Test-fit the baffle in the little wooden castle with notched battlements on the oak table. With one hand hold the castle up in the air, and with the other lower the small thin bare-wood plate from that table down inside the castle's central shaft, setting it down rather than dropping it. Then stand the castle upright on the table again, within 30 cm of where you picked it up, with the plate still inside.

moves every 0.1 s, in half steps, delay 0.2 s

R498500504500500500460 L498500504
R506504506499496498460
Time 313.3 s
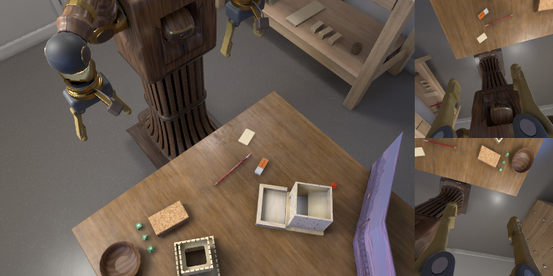C558 R436655354500600500421500438100e438589432 L519650412500600500421501438100e510589491

R517514511499490496460
R540534521501476490460
R563554533502462484471
R584572543501450480500
R597582548501444476500
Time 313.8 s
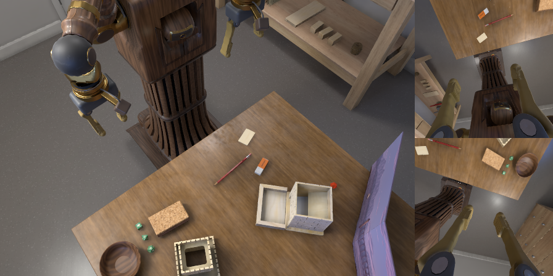C558 R441659356504600501429504430034e438588434 L519649412500600500421500438100e510589491

R604586551501440476500e508516466
R605588553501438473500e511520455
R605588553501438473500e512524442
R606590554501438473500
R606590554501438473500
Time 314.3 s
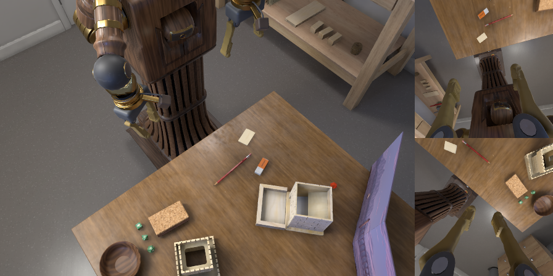C558 R462677366520598507464514408034e437588432 L519649412500600500421500438100e510589491

R606590554501438473500
R605588553501438473500
R605588553501438473500e532568404
R605590553501438473500
R605590553501438473500
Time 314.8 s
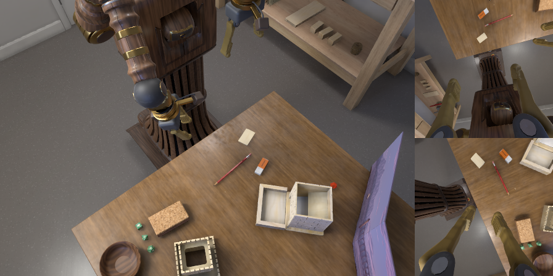C558 R484695376531593519510517402034e437593419 L518649412500600500421500438100e510589491

R603590554501440473500
R602590552501440473500
R602590552501440473500e568626426
R602592552501438473500e576636437
R600590553501440473500e580644451
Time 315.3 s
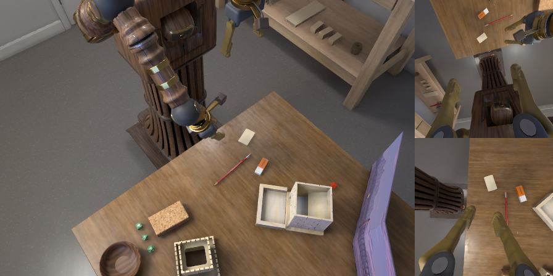C558 R505714386535587535553513416034e445609404 L518649412500600500421500438100e510589491

R596588551501442473500e579650464
R580576545502450477500
R559558535501462483500
R537536523499476488500
R519518514
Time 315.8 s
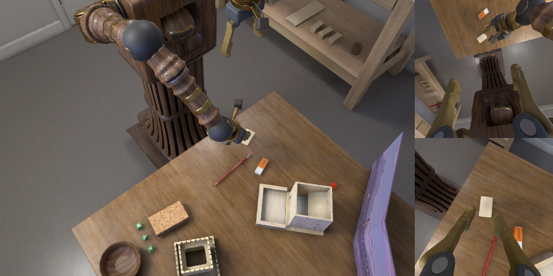C558 R524730395532581549582502442034e457631398 L519649412500600500421500438100e510589491

hold
hold
hold
R497500502500500500500
hold
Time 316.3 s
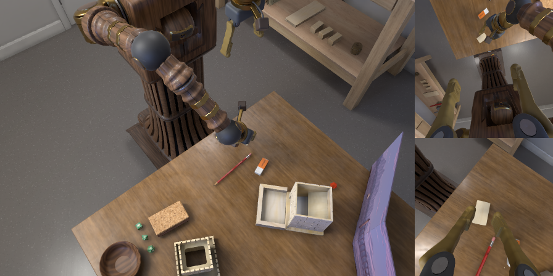C558 R527733397532580551585500447034e459635398 L519649412500600500421500438100e510589491

R497498502
R498500504
R501506509
R504518517
R508532526500498500500
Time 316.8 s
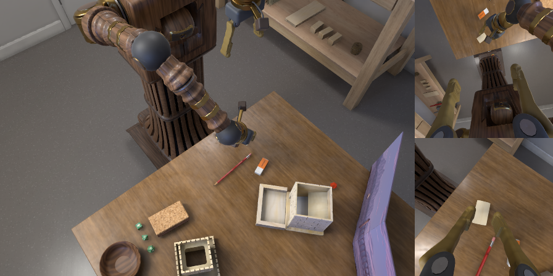C558 R527733397532580551585500447034e459635398 L519649412500600500421500438100e510589491

R511544531
R509546528
R506542520
R501532512499500498500
R500522507
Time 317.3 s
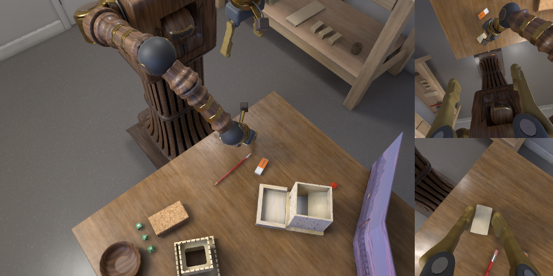C558 R529741401531580551585501448034e462641399 L519649412500600500421500438100e510589491

R494512506500506500500
R493510507500512500500
R491508511498524501500
R487508513498534501500
R483508518498542501500
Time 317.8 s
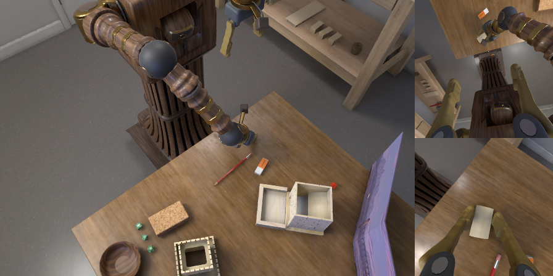C558 R529743401534580549582500443036e462641398 L518649412500600500421500438100e510589491

R482508519499548503500
R482508519499550503500
R482508519499550503500
R481508518498550501500
R481508518498550501500
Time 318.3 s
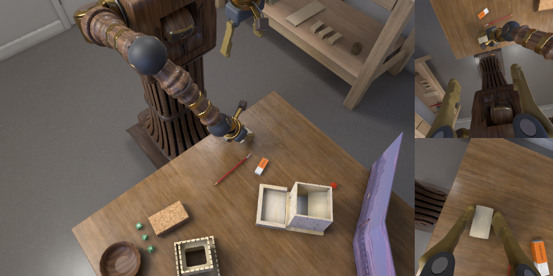C558 R527743403546581537563500423035e457636396 L518649412500600500421500438100e510589491

R479508519499550503500
R477510520499550503500
R477510520499550503500
R479510519499550503500e462562461
R479508519499550503500e464572464
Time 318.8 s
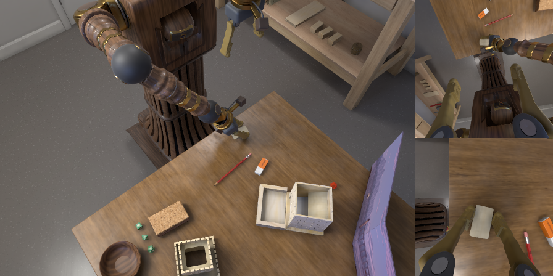C558 R525743405554582519534500406035e448637389 L518649412500600500421500438100e510589491

R481508518501550504500e470574469
R479508516499550503500e481568479
R481508515499550503500e499560491
R481508515499550503500
R481506518501550502500
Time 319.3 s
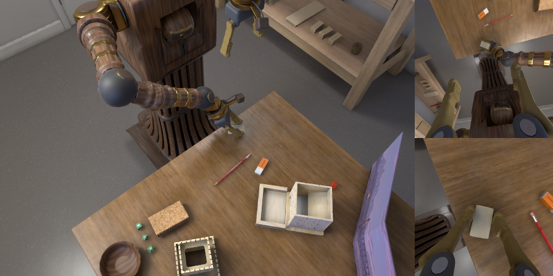C558 R521743407556583498496500400036e438650381 L518649412500600500421500438100e510589491

R481506518501550502500
R481506518502548503500
R481506518502550503500
R481506518502550503500e533530514
R478506517502550503500e532534515
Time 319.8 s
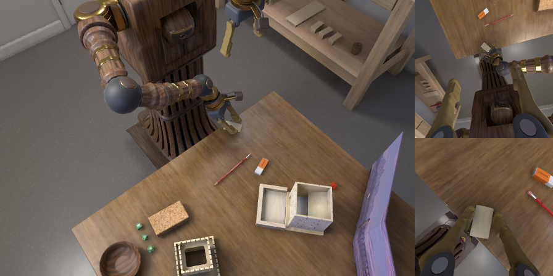C558 R519743409552583481466500406036e439655381 L519649412500600500421500438100e510589491

R479506519502550503500e532534515
R481508518502548503500
R481508518502544503500
R484508516502536503500
R487508513504526502500
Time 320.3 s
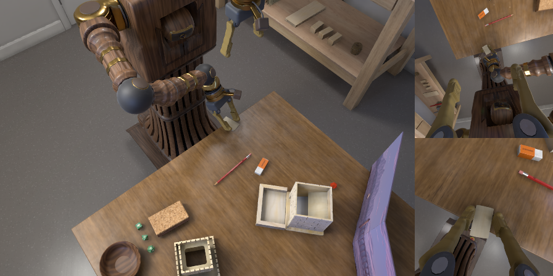C558 R515743412541584464434500425036e447661385 L519649412500600500421500438100e510589491

R489508509504516502500
hold
hold
hold
R494506506501500502514
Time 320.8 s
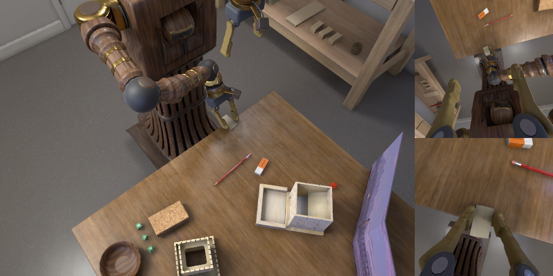C558 R514743413536584460426500433036e450662386 L519649412500600500421500438100e510589491

hold
hold
hold
hold
hold
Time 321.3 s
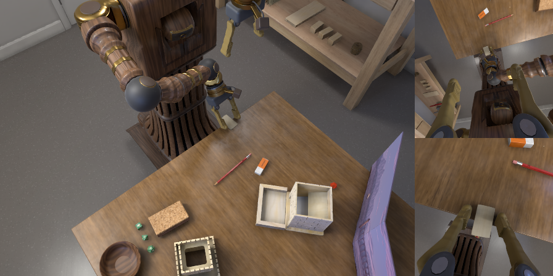C558 R514743414536585461426500433049e450662386 L519649412500600500421500438100e510589491

hold
R491502504
R485496510501500502500
R476494518501498502500
R473492528500496500500
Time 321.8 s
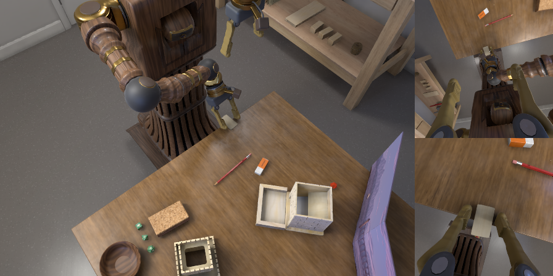C558 R514743414536585461426500433050e450662386 L519649412500600500421500438100e510589491

R474494529500496500500
R478502524500496500500
R483516518e497520499
R491530511e498532501
R496536505
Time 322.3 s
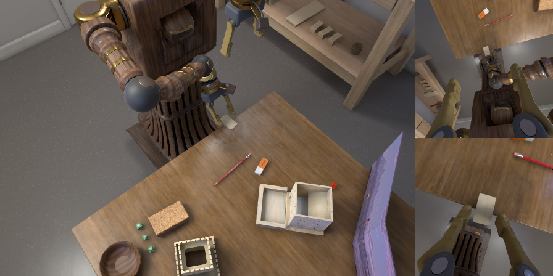C558 R509743418537585462428500431050e450662386 L519649412500600500421500438100e510589491

R500534500
R500524500
L499500503
hold
hold
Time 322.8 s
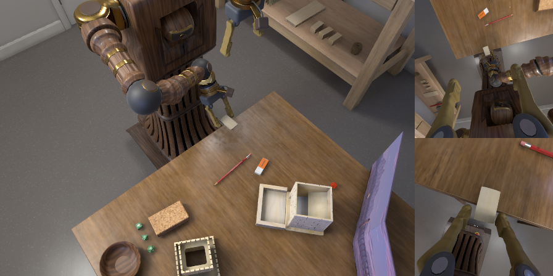C558 R509748419536585461428500431050e451666387 L518649412500600500421500438100e510589491

hold
hold
R501502497502500499477
hold
hold
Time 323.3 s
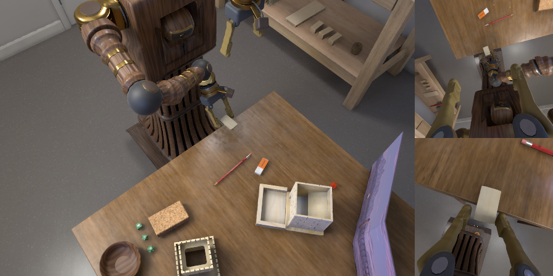C558 R509749419536585461427500431049e451666387 L518649412500600500421500438100e510589491

R504502502
R502502503500498500500
hold
hold
hold
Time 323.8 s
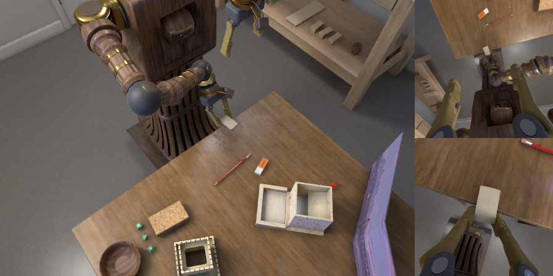C558 R509749418536585462427500431031e450667387 L518649412500600500421500438100e510589491

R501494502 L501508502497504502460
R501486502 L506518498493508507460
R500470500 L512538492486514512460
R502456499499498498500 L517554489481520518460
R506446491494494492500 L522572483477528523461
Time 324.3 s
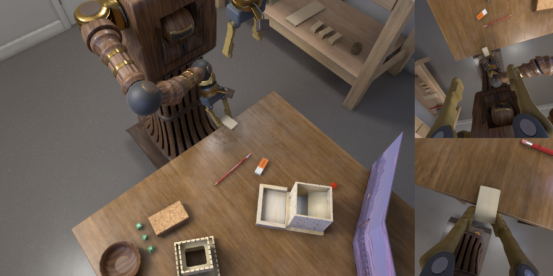C558 R509748418536585462428500431031e450666387 L519651412498600498420498440080e511589491

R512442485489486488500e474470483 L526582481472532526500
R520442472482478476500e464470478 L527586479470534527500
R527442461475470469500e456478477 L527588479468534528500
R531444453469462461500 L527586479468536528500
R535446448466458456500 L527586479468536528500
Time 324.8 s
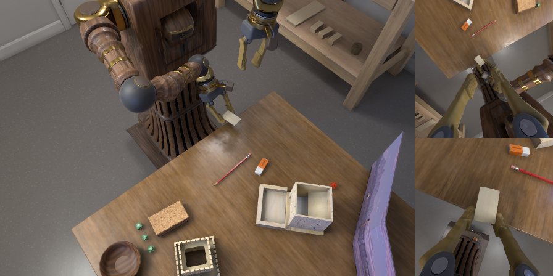C558 R512736414549577460435502424033e446658384 L525668407478596482411472463031e531594493

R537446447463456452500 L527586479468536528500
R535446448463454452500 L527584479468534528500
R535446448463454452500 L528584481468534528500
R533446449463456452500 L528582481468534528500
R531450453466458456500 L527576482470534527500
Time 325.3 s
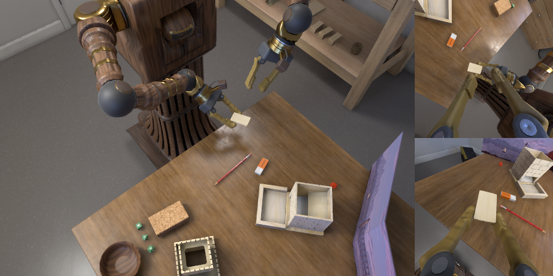C558 R520726403581547465461498408033e432657378 L530686402453583471414449494031e554611492

R527456458469460461500 L524568486473530525500
R519466468475468469500e453534491 L519554489479524519500e529600468
R513474479480478477500e468532495 L514538496486516514500e521596467
R505484489488488486500 L506520498e510570472
L501512502496504505500e503552479
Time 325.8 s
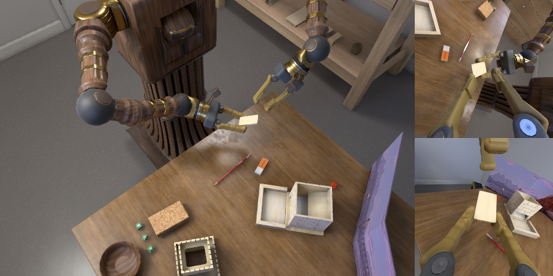C558 R526718394596518481483485403031e420661375 L535699398435569469425437520031e566632489

L499502503
R499496503
hold
hold
hold
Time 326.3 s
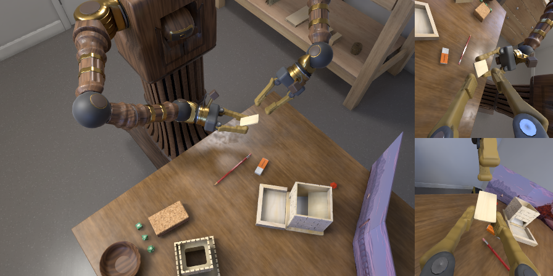C558 R526717393597515482485484403031e419662375 L536700398432567470426436522031e567636489

hold
R499496506 L493496504
R497496507
hold
hold
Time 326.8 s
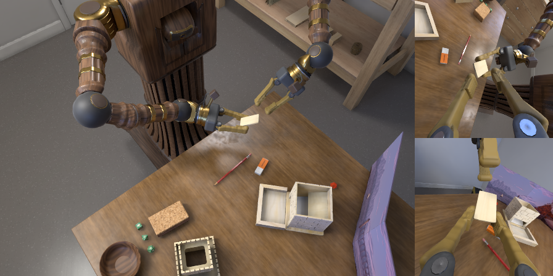C558 R526717394597515482485484403031e419662375 L536700398432567470426436522031e567635489

L498498504
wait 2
L499502503501500504500
L501506502502502513500
L503514501502502525500
L506520501503502537500
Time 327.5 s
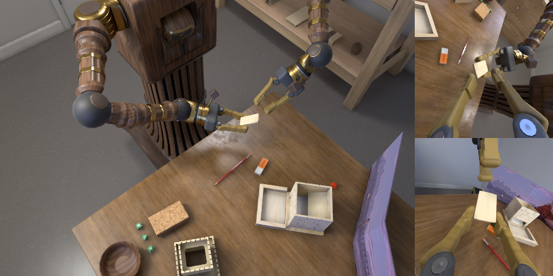C558 R526717394597515482485484403031e419662375 L535700398432567470427436522031e567635489

L506526501503504544500
L506526501504504545500
L500526500503504544500
L489526498503502537500
L473524496501502526500
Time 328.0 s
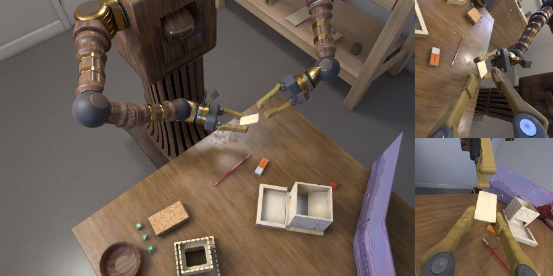C558 R526717394597515482485484403031e419662375 L537705397416547473447418522031e569653485

L461522492500500514500
L460516493
L466510496
hold
hold
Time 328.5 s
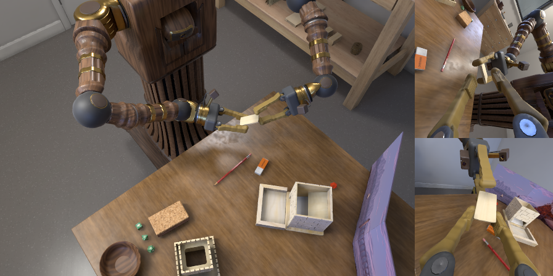C558 R526717394597515482485484403031e419662375 L533709395410534474460411522031e567660481

hold
hold
L496498505500500500470
hold
hold
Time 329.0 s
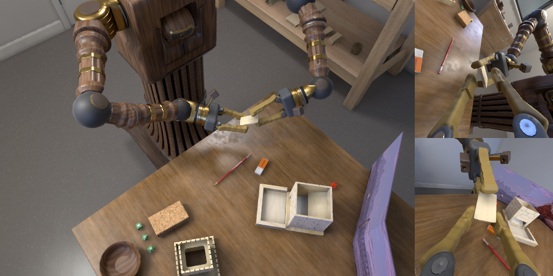C558 R526717394597515482485484403031e419662375 L531710395410534474460411522029e566661481

hold
hold
hold
hold
hold
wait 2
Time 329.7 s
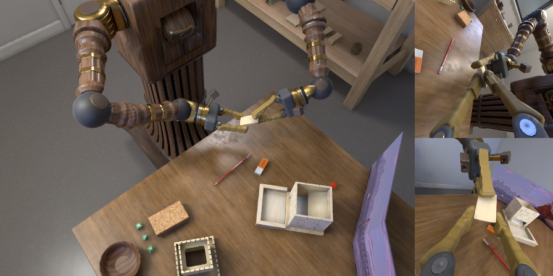C558 R526717394597515482485483403031e419662375 L530710395410534474460411522003e566661481

L499498506
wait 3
R497498502500498500525
hold
hold
R499498503
R493496504499500498540
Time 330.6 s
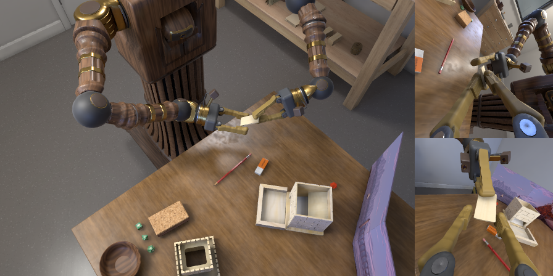C558 R526717394597515483485484402056e418662375 L531710395410534474460411522003e566661481

R483494507499500498540
R465494497503506501534 L496496508498504497500
R449494481504512502500 L492490510494512494500
R439496452511524505500 L487482516487524487500
R437498420514536507500 L483472521479538480500
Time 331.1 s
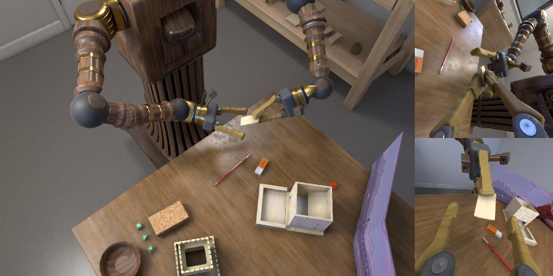C558 R523716393597515482484484403100e415661375 L531710395410535475460411523003e566660480

R440500391518548509500e458486499 L481464525472548473500
R441504376522554512500 L477460527470554469500
R442504366523558513500 L479462526469558468500
R442504366523558513500 L478462524468560466500
R441504364523560513500 L479462519466560467500
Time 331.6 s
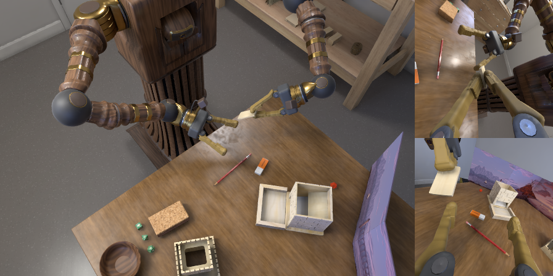C558 R511717375587524458458493409100e405657374 L528704398411546494457424548003e561654475

R439506365523560513500e508474502 L479464516466560467500
R439506365523560513500e516476502 L479466512466560467500
R440506367525560512500e520478501 L479468509466560467500
R440504367525560512500e537476502 L479470504466560467500
R440504370526560514500e544478502 L481470501466560467500
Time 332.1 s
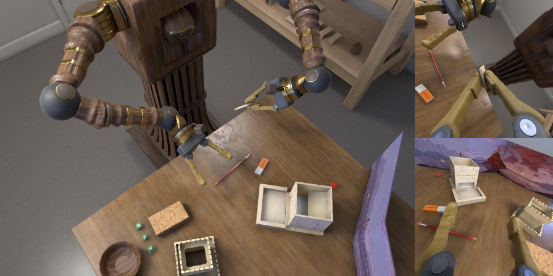C558 R499718346561540432425501433100e403651375 L525697400427566515470448580003e552644468

R440502374524558515500e556484501 L482474498469560468500
R441502378523556513500 L483474492469558468500
R447502396519548511500 L484478494472550473500
R460502421516538509500 L488484496478538478500
R474500450511526505500 L491490501486524486500
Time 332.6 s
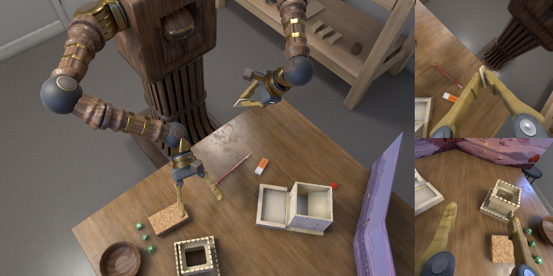C558 R488719320527557422405502469100e408646375 L521692398452585524498472596003e541635463

R483500475 L495494503493514493500
R491500489
R494500499501502502500
R496498501
hold
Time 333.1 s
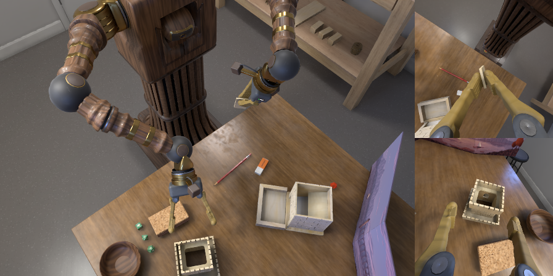C558 R483720311514562423401501483100e411646376 L520690396463590523511479597003e538633462

hold
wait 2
R495506496
R495516489
R496528476498500501500
R497538466
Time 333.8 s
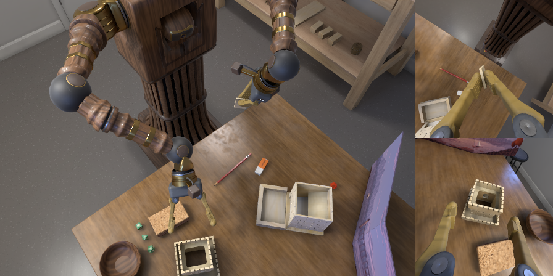C558 R483720310514563423401501483100e412646376 L520690397463590523511479597003e538633462

R498538461
R502534463
R500524471
R501516483501502502500
R497508492
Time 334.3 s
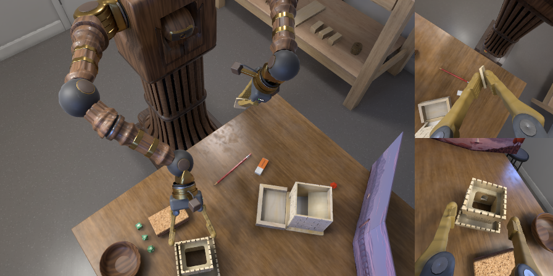C558 R483727303513562423401500483100e416651375 L520690396463590523511479597003e538633462

hold
hold
hold
R496498505500500500468
hold
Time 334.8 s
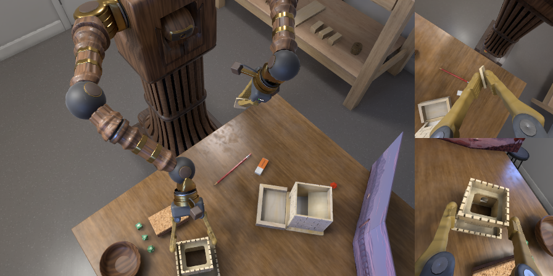C558 R484729300512563423401499484100e418653375 L520690396463590523511479597003e538633462

hold
hold
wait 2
R496490505 L496498505496502498500
R498480508499498498500 L494496502494506494500
R507458522497492499500 L492492496490514492500
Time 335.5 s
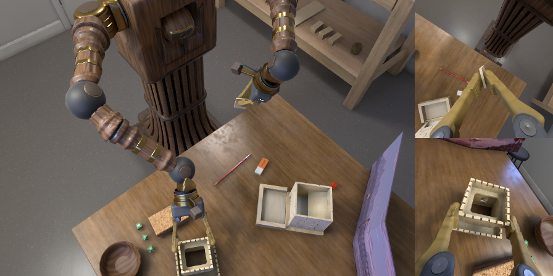C558 R484729300512563423401500484089e418653375 L520690396463590523511479597003e538633462

R518442541497488499500e501486502 L489488491488520489500
R528430568498482501500 L491484487486526486500
R535430592500478500500 L490482485484528484500
R538440614500474500500 L494482484482530483500
R535454628500472500500 L496482483482530483500
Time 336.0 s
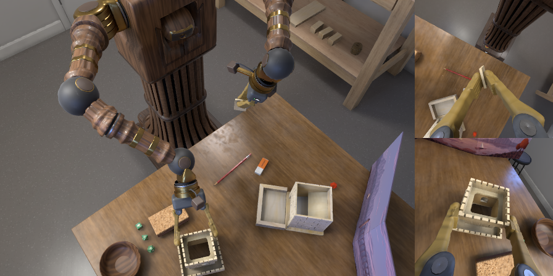C558 R488720307518562424403500476089e413646376 L519688393471594520521485597003e533631460

R531470638500472500500 L498480482482530483500
R529484641501472502500e509490503 L498482482482530483500
R529494644501474502500 L497484485482530483500
R530500646500474500500 L497484488482530483500
R533502646500474500500 L497486488482530483500
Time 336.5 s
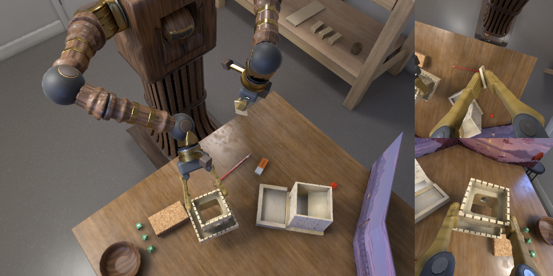C558 R495712332533562429409500458089e409639377 L519684388486598513540493591003e527629459

R536502644500472500500e550502503 L493490486482530483500
R541498641500472500500e558502504 L489494488481530482500
R547494639501472502500e564502506 L486498490482530483500
R551482632500474500500e569500509 L483502492482528483500
R554476620500476500500 L481504493483526485500
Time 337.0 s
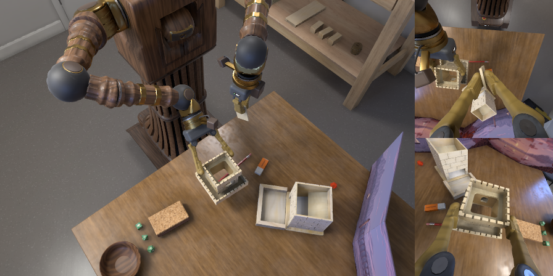C558 R501712358544562435417500444089e414638378 L518682383498600504557498582003e524625460

R548474593500480500500 L482506495485522488500
R537478567500486500500 L484504498490516492500
R522486541500490500500 L489502502493510497500
hold
R502496511 L496500505
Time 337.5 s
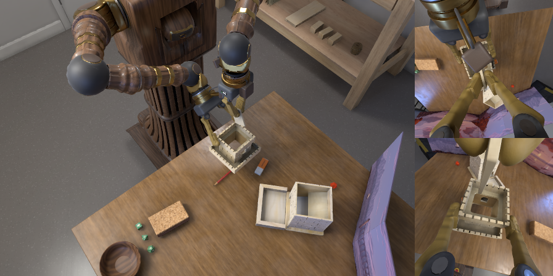C558 R512708381554562443427499431089e426634381 L515683381508599492570500571003e523620462

hold
hold
hold
L499510506499500498500
L499522506
L499538506
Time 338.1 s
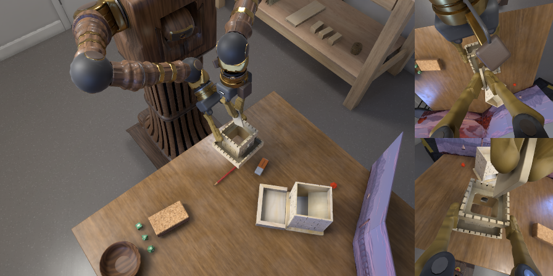C558 R513708382555562444429500430089e427634381 L514683381507599491571501570003e524620462

L496550505499500498500
L498556504
L498556504
L501554502
L503550501
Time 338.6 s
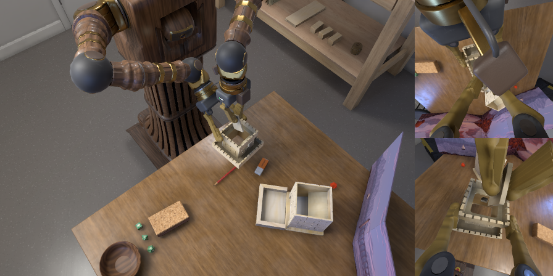C558 R513708382555562444429500430089e427634381 L515692381509599491571500570003e525623461

L506544498
L508540497
L508534494
L508534494e501564473
L508530497e502562474
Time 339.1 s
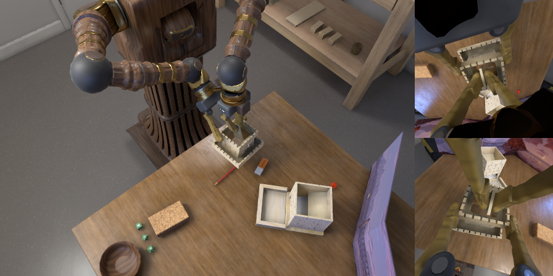C558 R513708382555562444429500430089e427634381 L516701380509599491571500570003e525626459

L508528497
L506522498
L503516501
hold
hold
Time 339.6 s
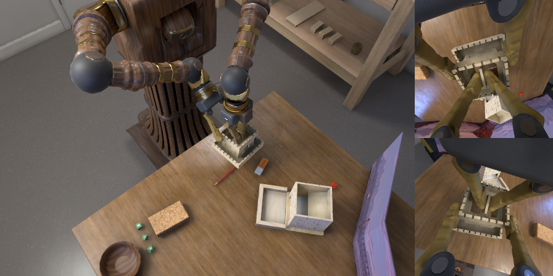C558 R513708382555562444429499430089e427634381 L518708378508599491571500570003e526632457

L499500506
hold
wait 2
L499498506500500500510
L499498506500500500508
hold
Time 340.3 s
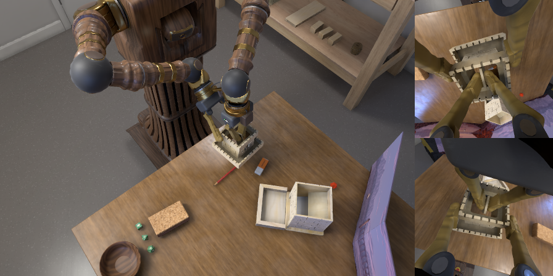C558 R513708382555562444429500430089e427634381 L518709377509599491571500570003e526633457

hold
hold
L497490507
L496480508
L494458509
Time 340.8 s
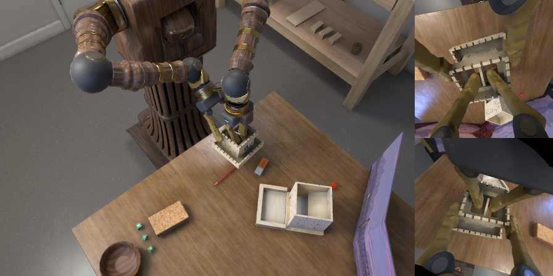C558 R513708382555562444429500430089e427634381 L518709377508599491571500570014e526633457

L494438513
L495414518
L498402523
L501408523
L502426521
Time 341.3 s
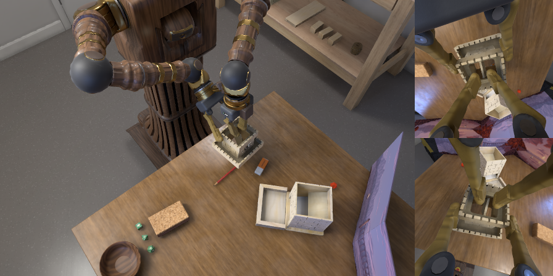C558 R513708382555562444429500430089e427634381 L517700378509599491572500570014e526628459

L500454514
L499476510
hold
hold
hold
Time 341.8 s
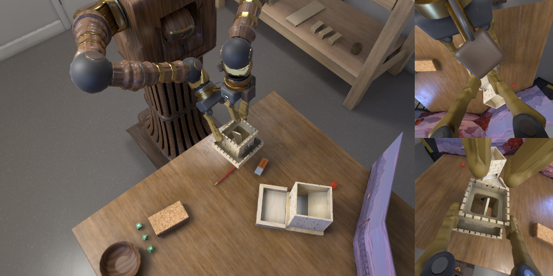C558 R513708382555562444429500430089e427634381 L518687381509599491572500570014e526620463

R497498495 L499498506
R494498484
R489498469
R486498454
R482502437
R480504422
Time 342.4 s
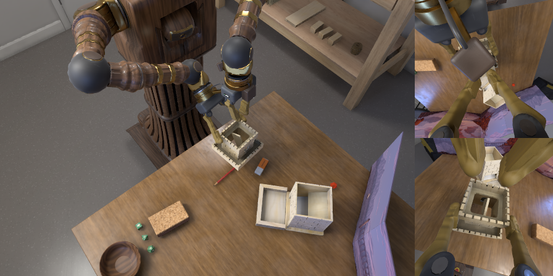C558 R512708379555562444429500430089e423634380 L518686381509599491572500570014e526620463

R477510415e460526486
R475514411e462530487
R475522411
R476526413
R477530415
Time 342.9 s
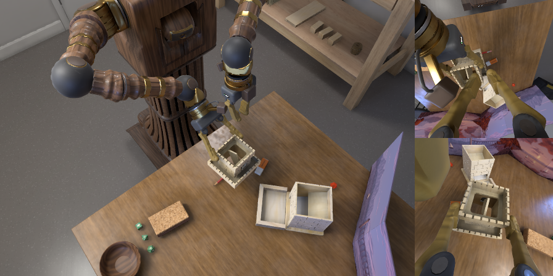C558 R509710363555562444429500430089e413637378 L518686381509599491572500570014e526620463

R476534417
R476540417
R476542420
R478546423e513542491
R478546431e516544492
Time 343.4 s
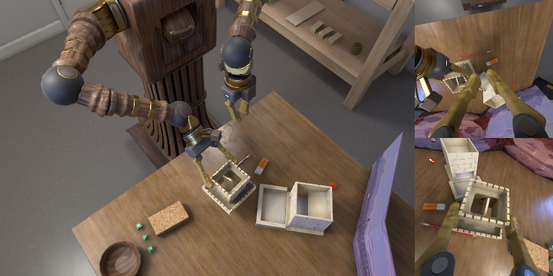C558 R505717345555562444429500430089e408642376 L518686381509599491572500570014e526620463

R482544445e522542493
R487540458e523540494
R489530473500502500500e528534496
R493524486e529526497
R494516494e528520498
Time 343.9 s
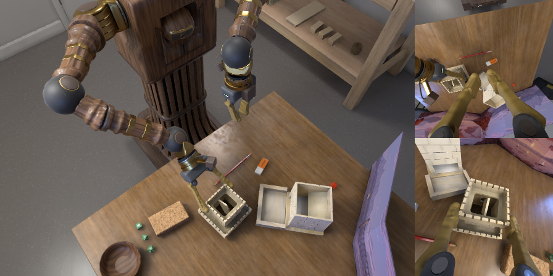C558 R502726332555562444429500430089e407649375 L518686381509599491572500570014e526620463

R496510501e528518498
R498504504
hold
hold
hold
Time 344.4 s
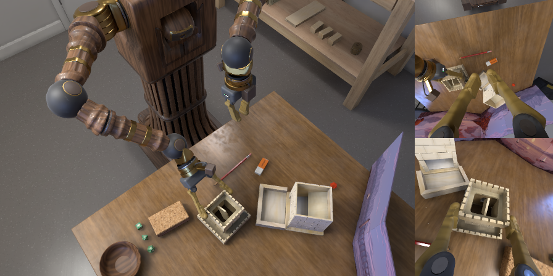C558 R501729330554562444428500430089e407651375 L518686381509599491572500570014e526620463

hold
hold
R495502503
hold
hold
R495502503503500501500
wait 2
R497502502500500500511
hold
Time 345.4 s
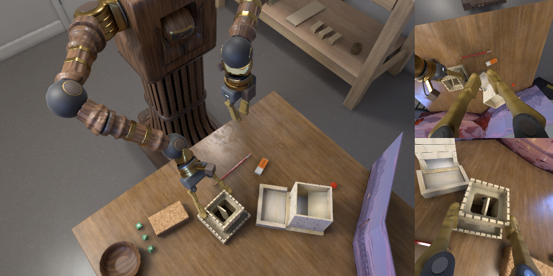C558 R501729330554563444428500430089e407650375 L518686381509599491572500570014e526620463

hold
hold
R496498505
R491494508
R486486514
R476468525
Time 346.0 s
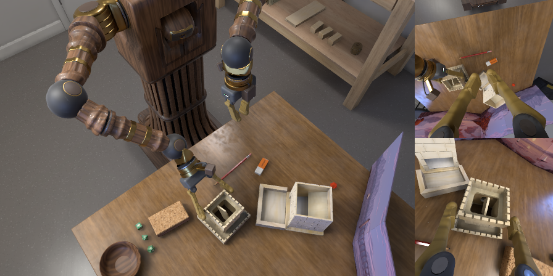C558 R501729331554562444428500430100e407651375 L518686381509599491572500570014e526620463

R466452535
R458434542
R457422543e466456511
R463428539e473462511
R472444530
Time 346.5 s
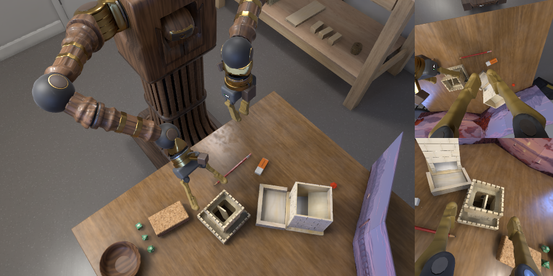C558 R495719337555562444428500430100e399644376 L518686381508599491572500570014e526620463

R483466518
hold
hold
hold
hold
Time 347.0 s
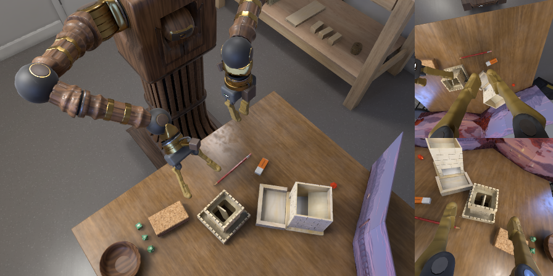C558 R492712340554562444428500430100e394639378 L518686381509599491572500570014e526620463

hold
hold
hold
hold
hold
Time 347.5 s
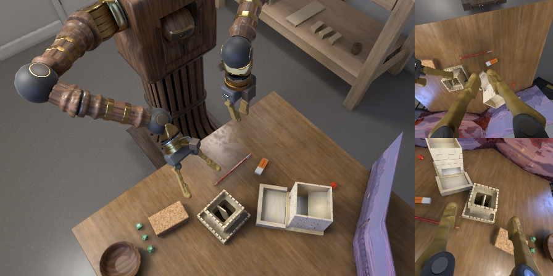C558 R492712340554562444428500430100e394639378 L518686381509599491572500570014e526620463

hold
hold
hold
hold
hold
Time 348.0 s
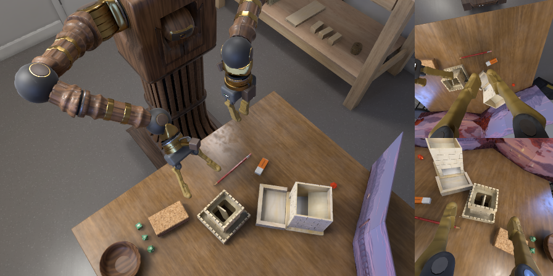C558 R492712340554562444428500430100e394639378 L518686381509599491572500570014e526620463

done
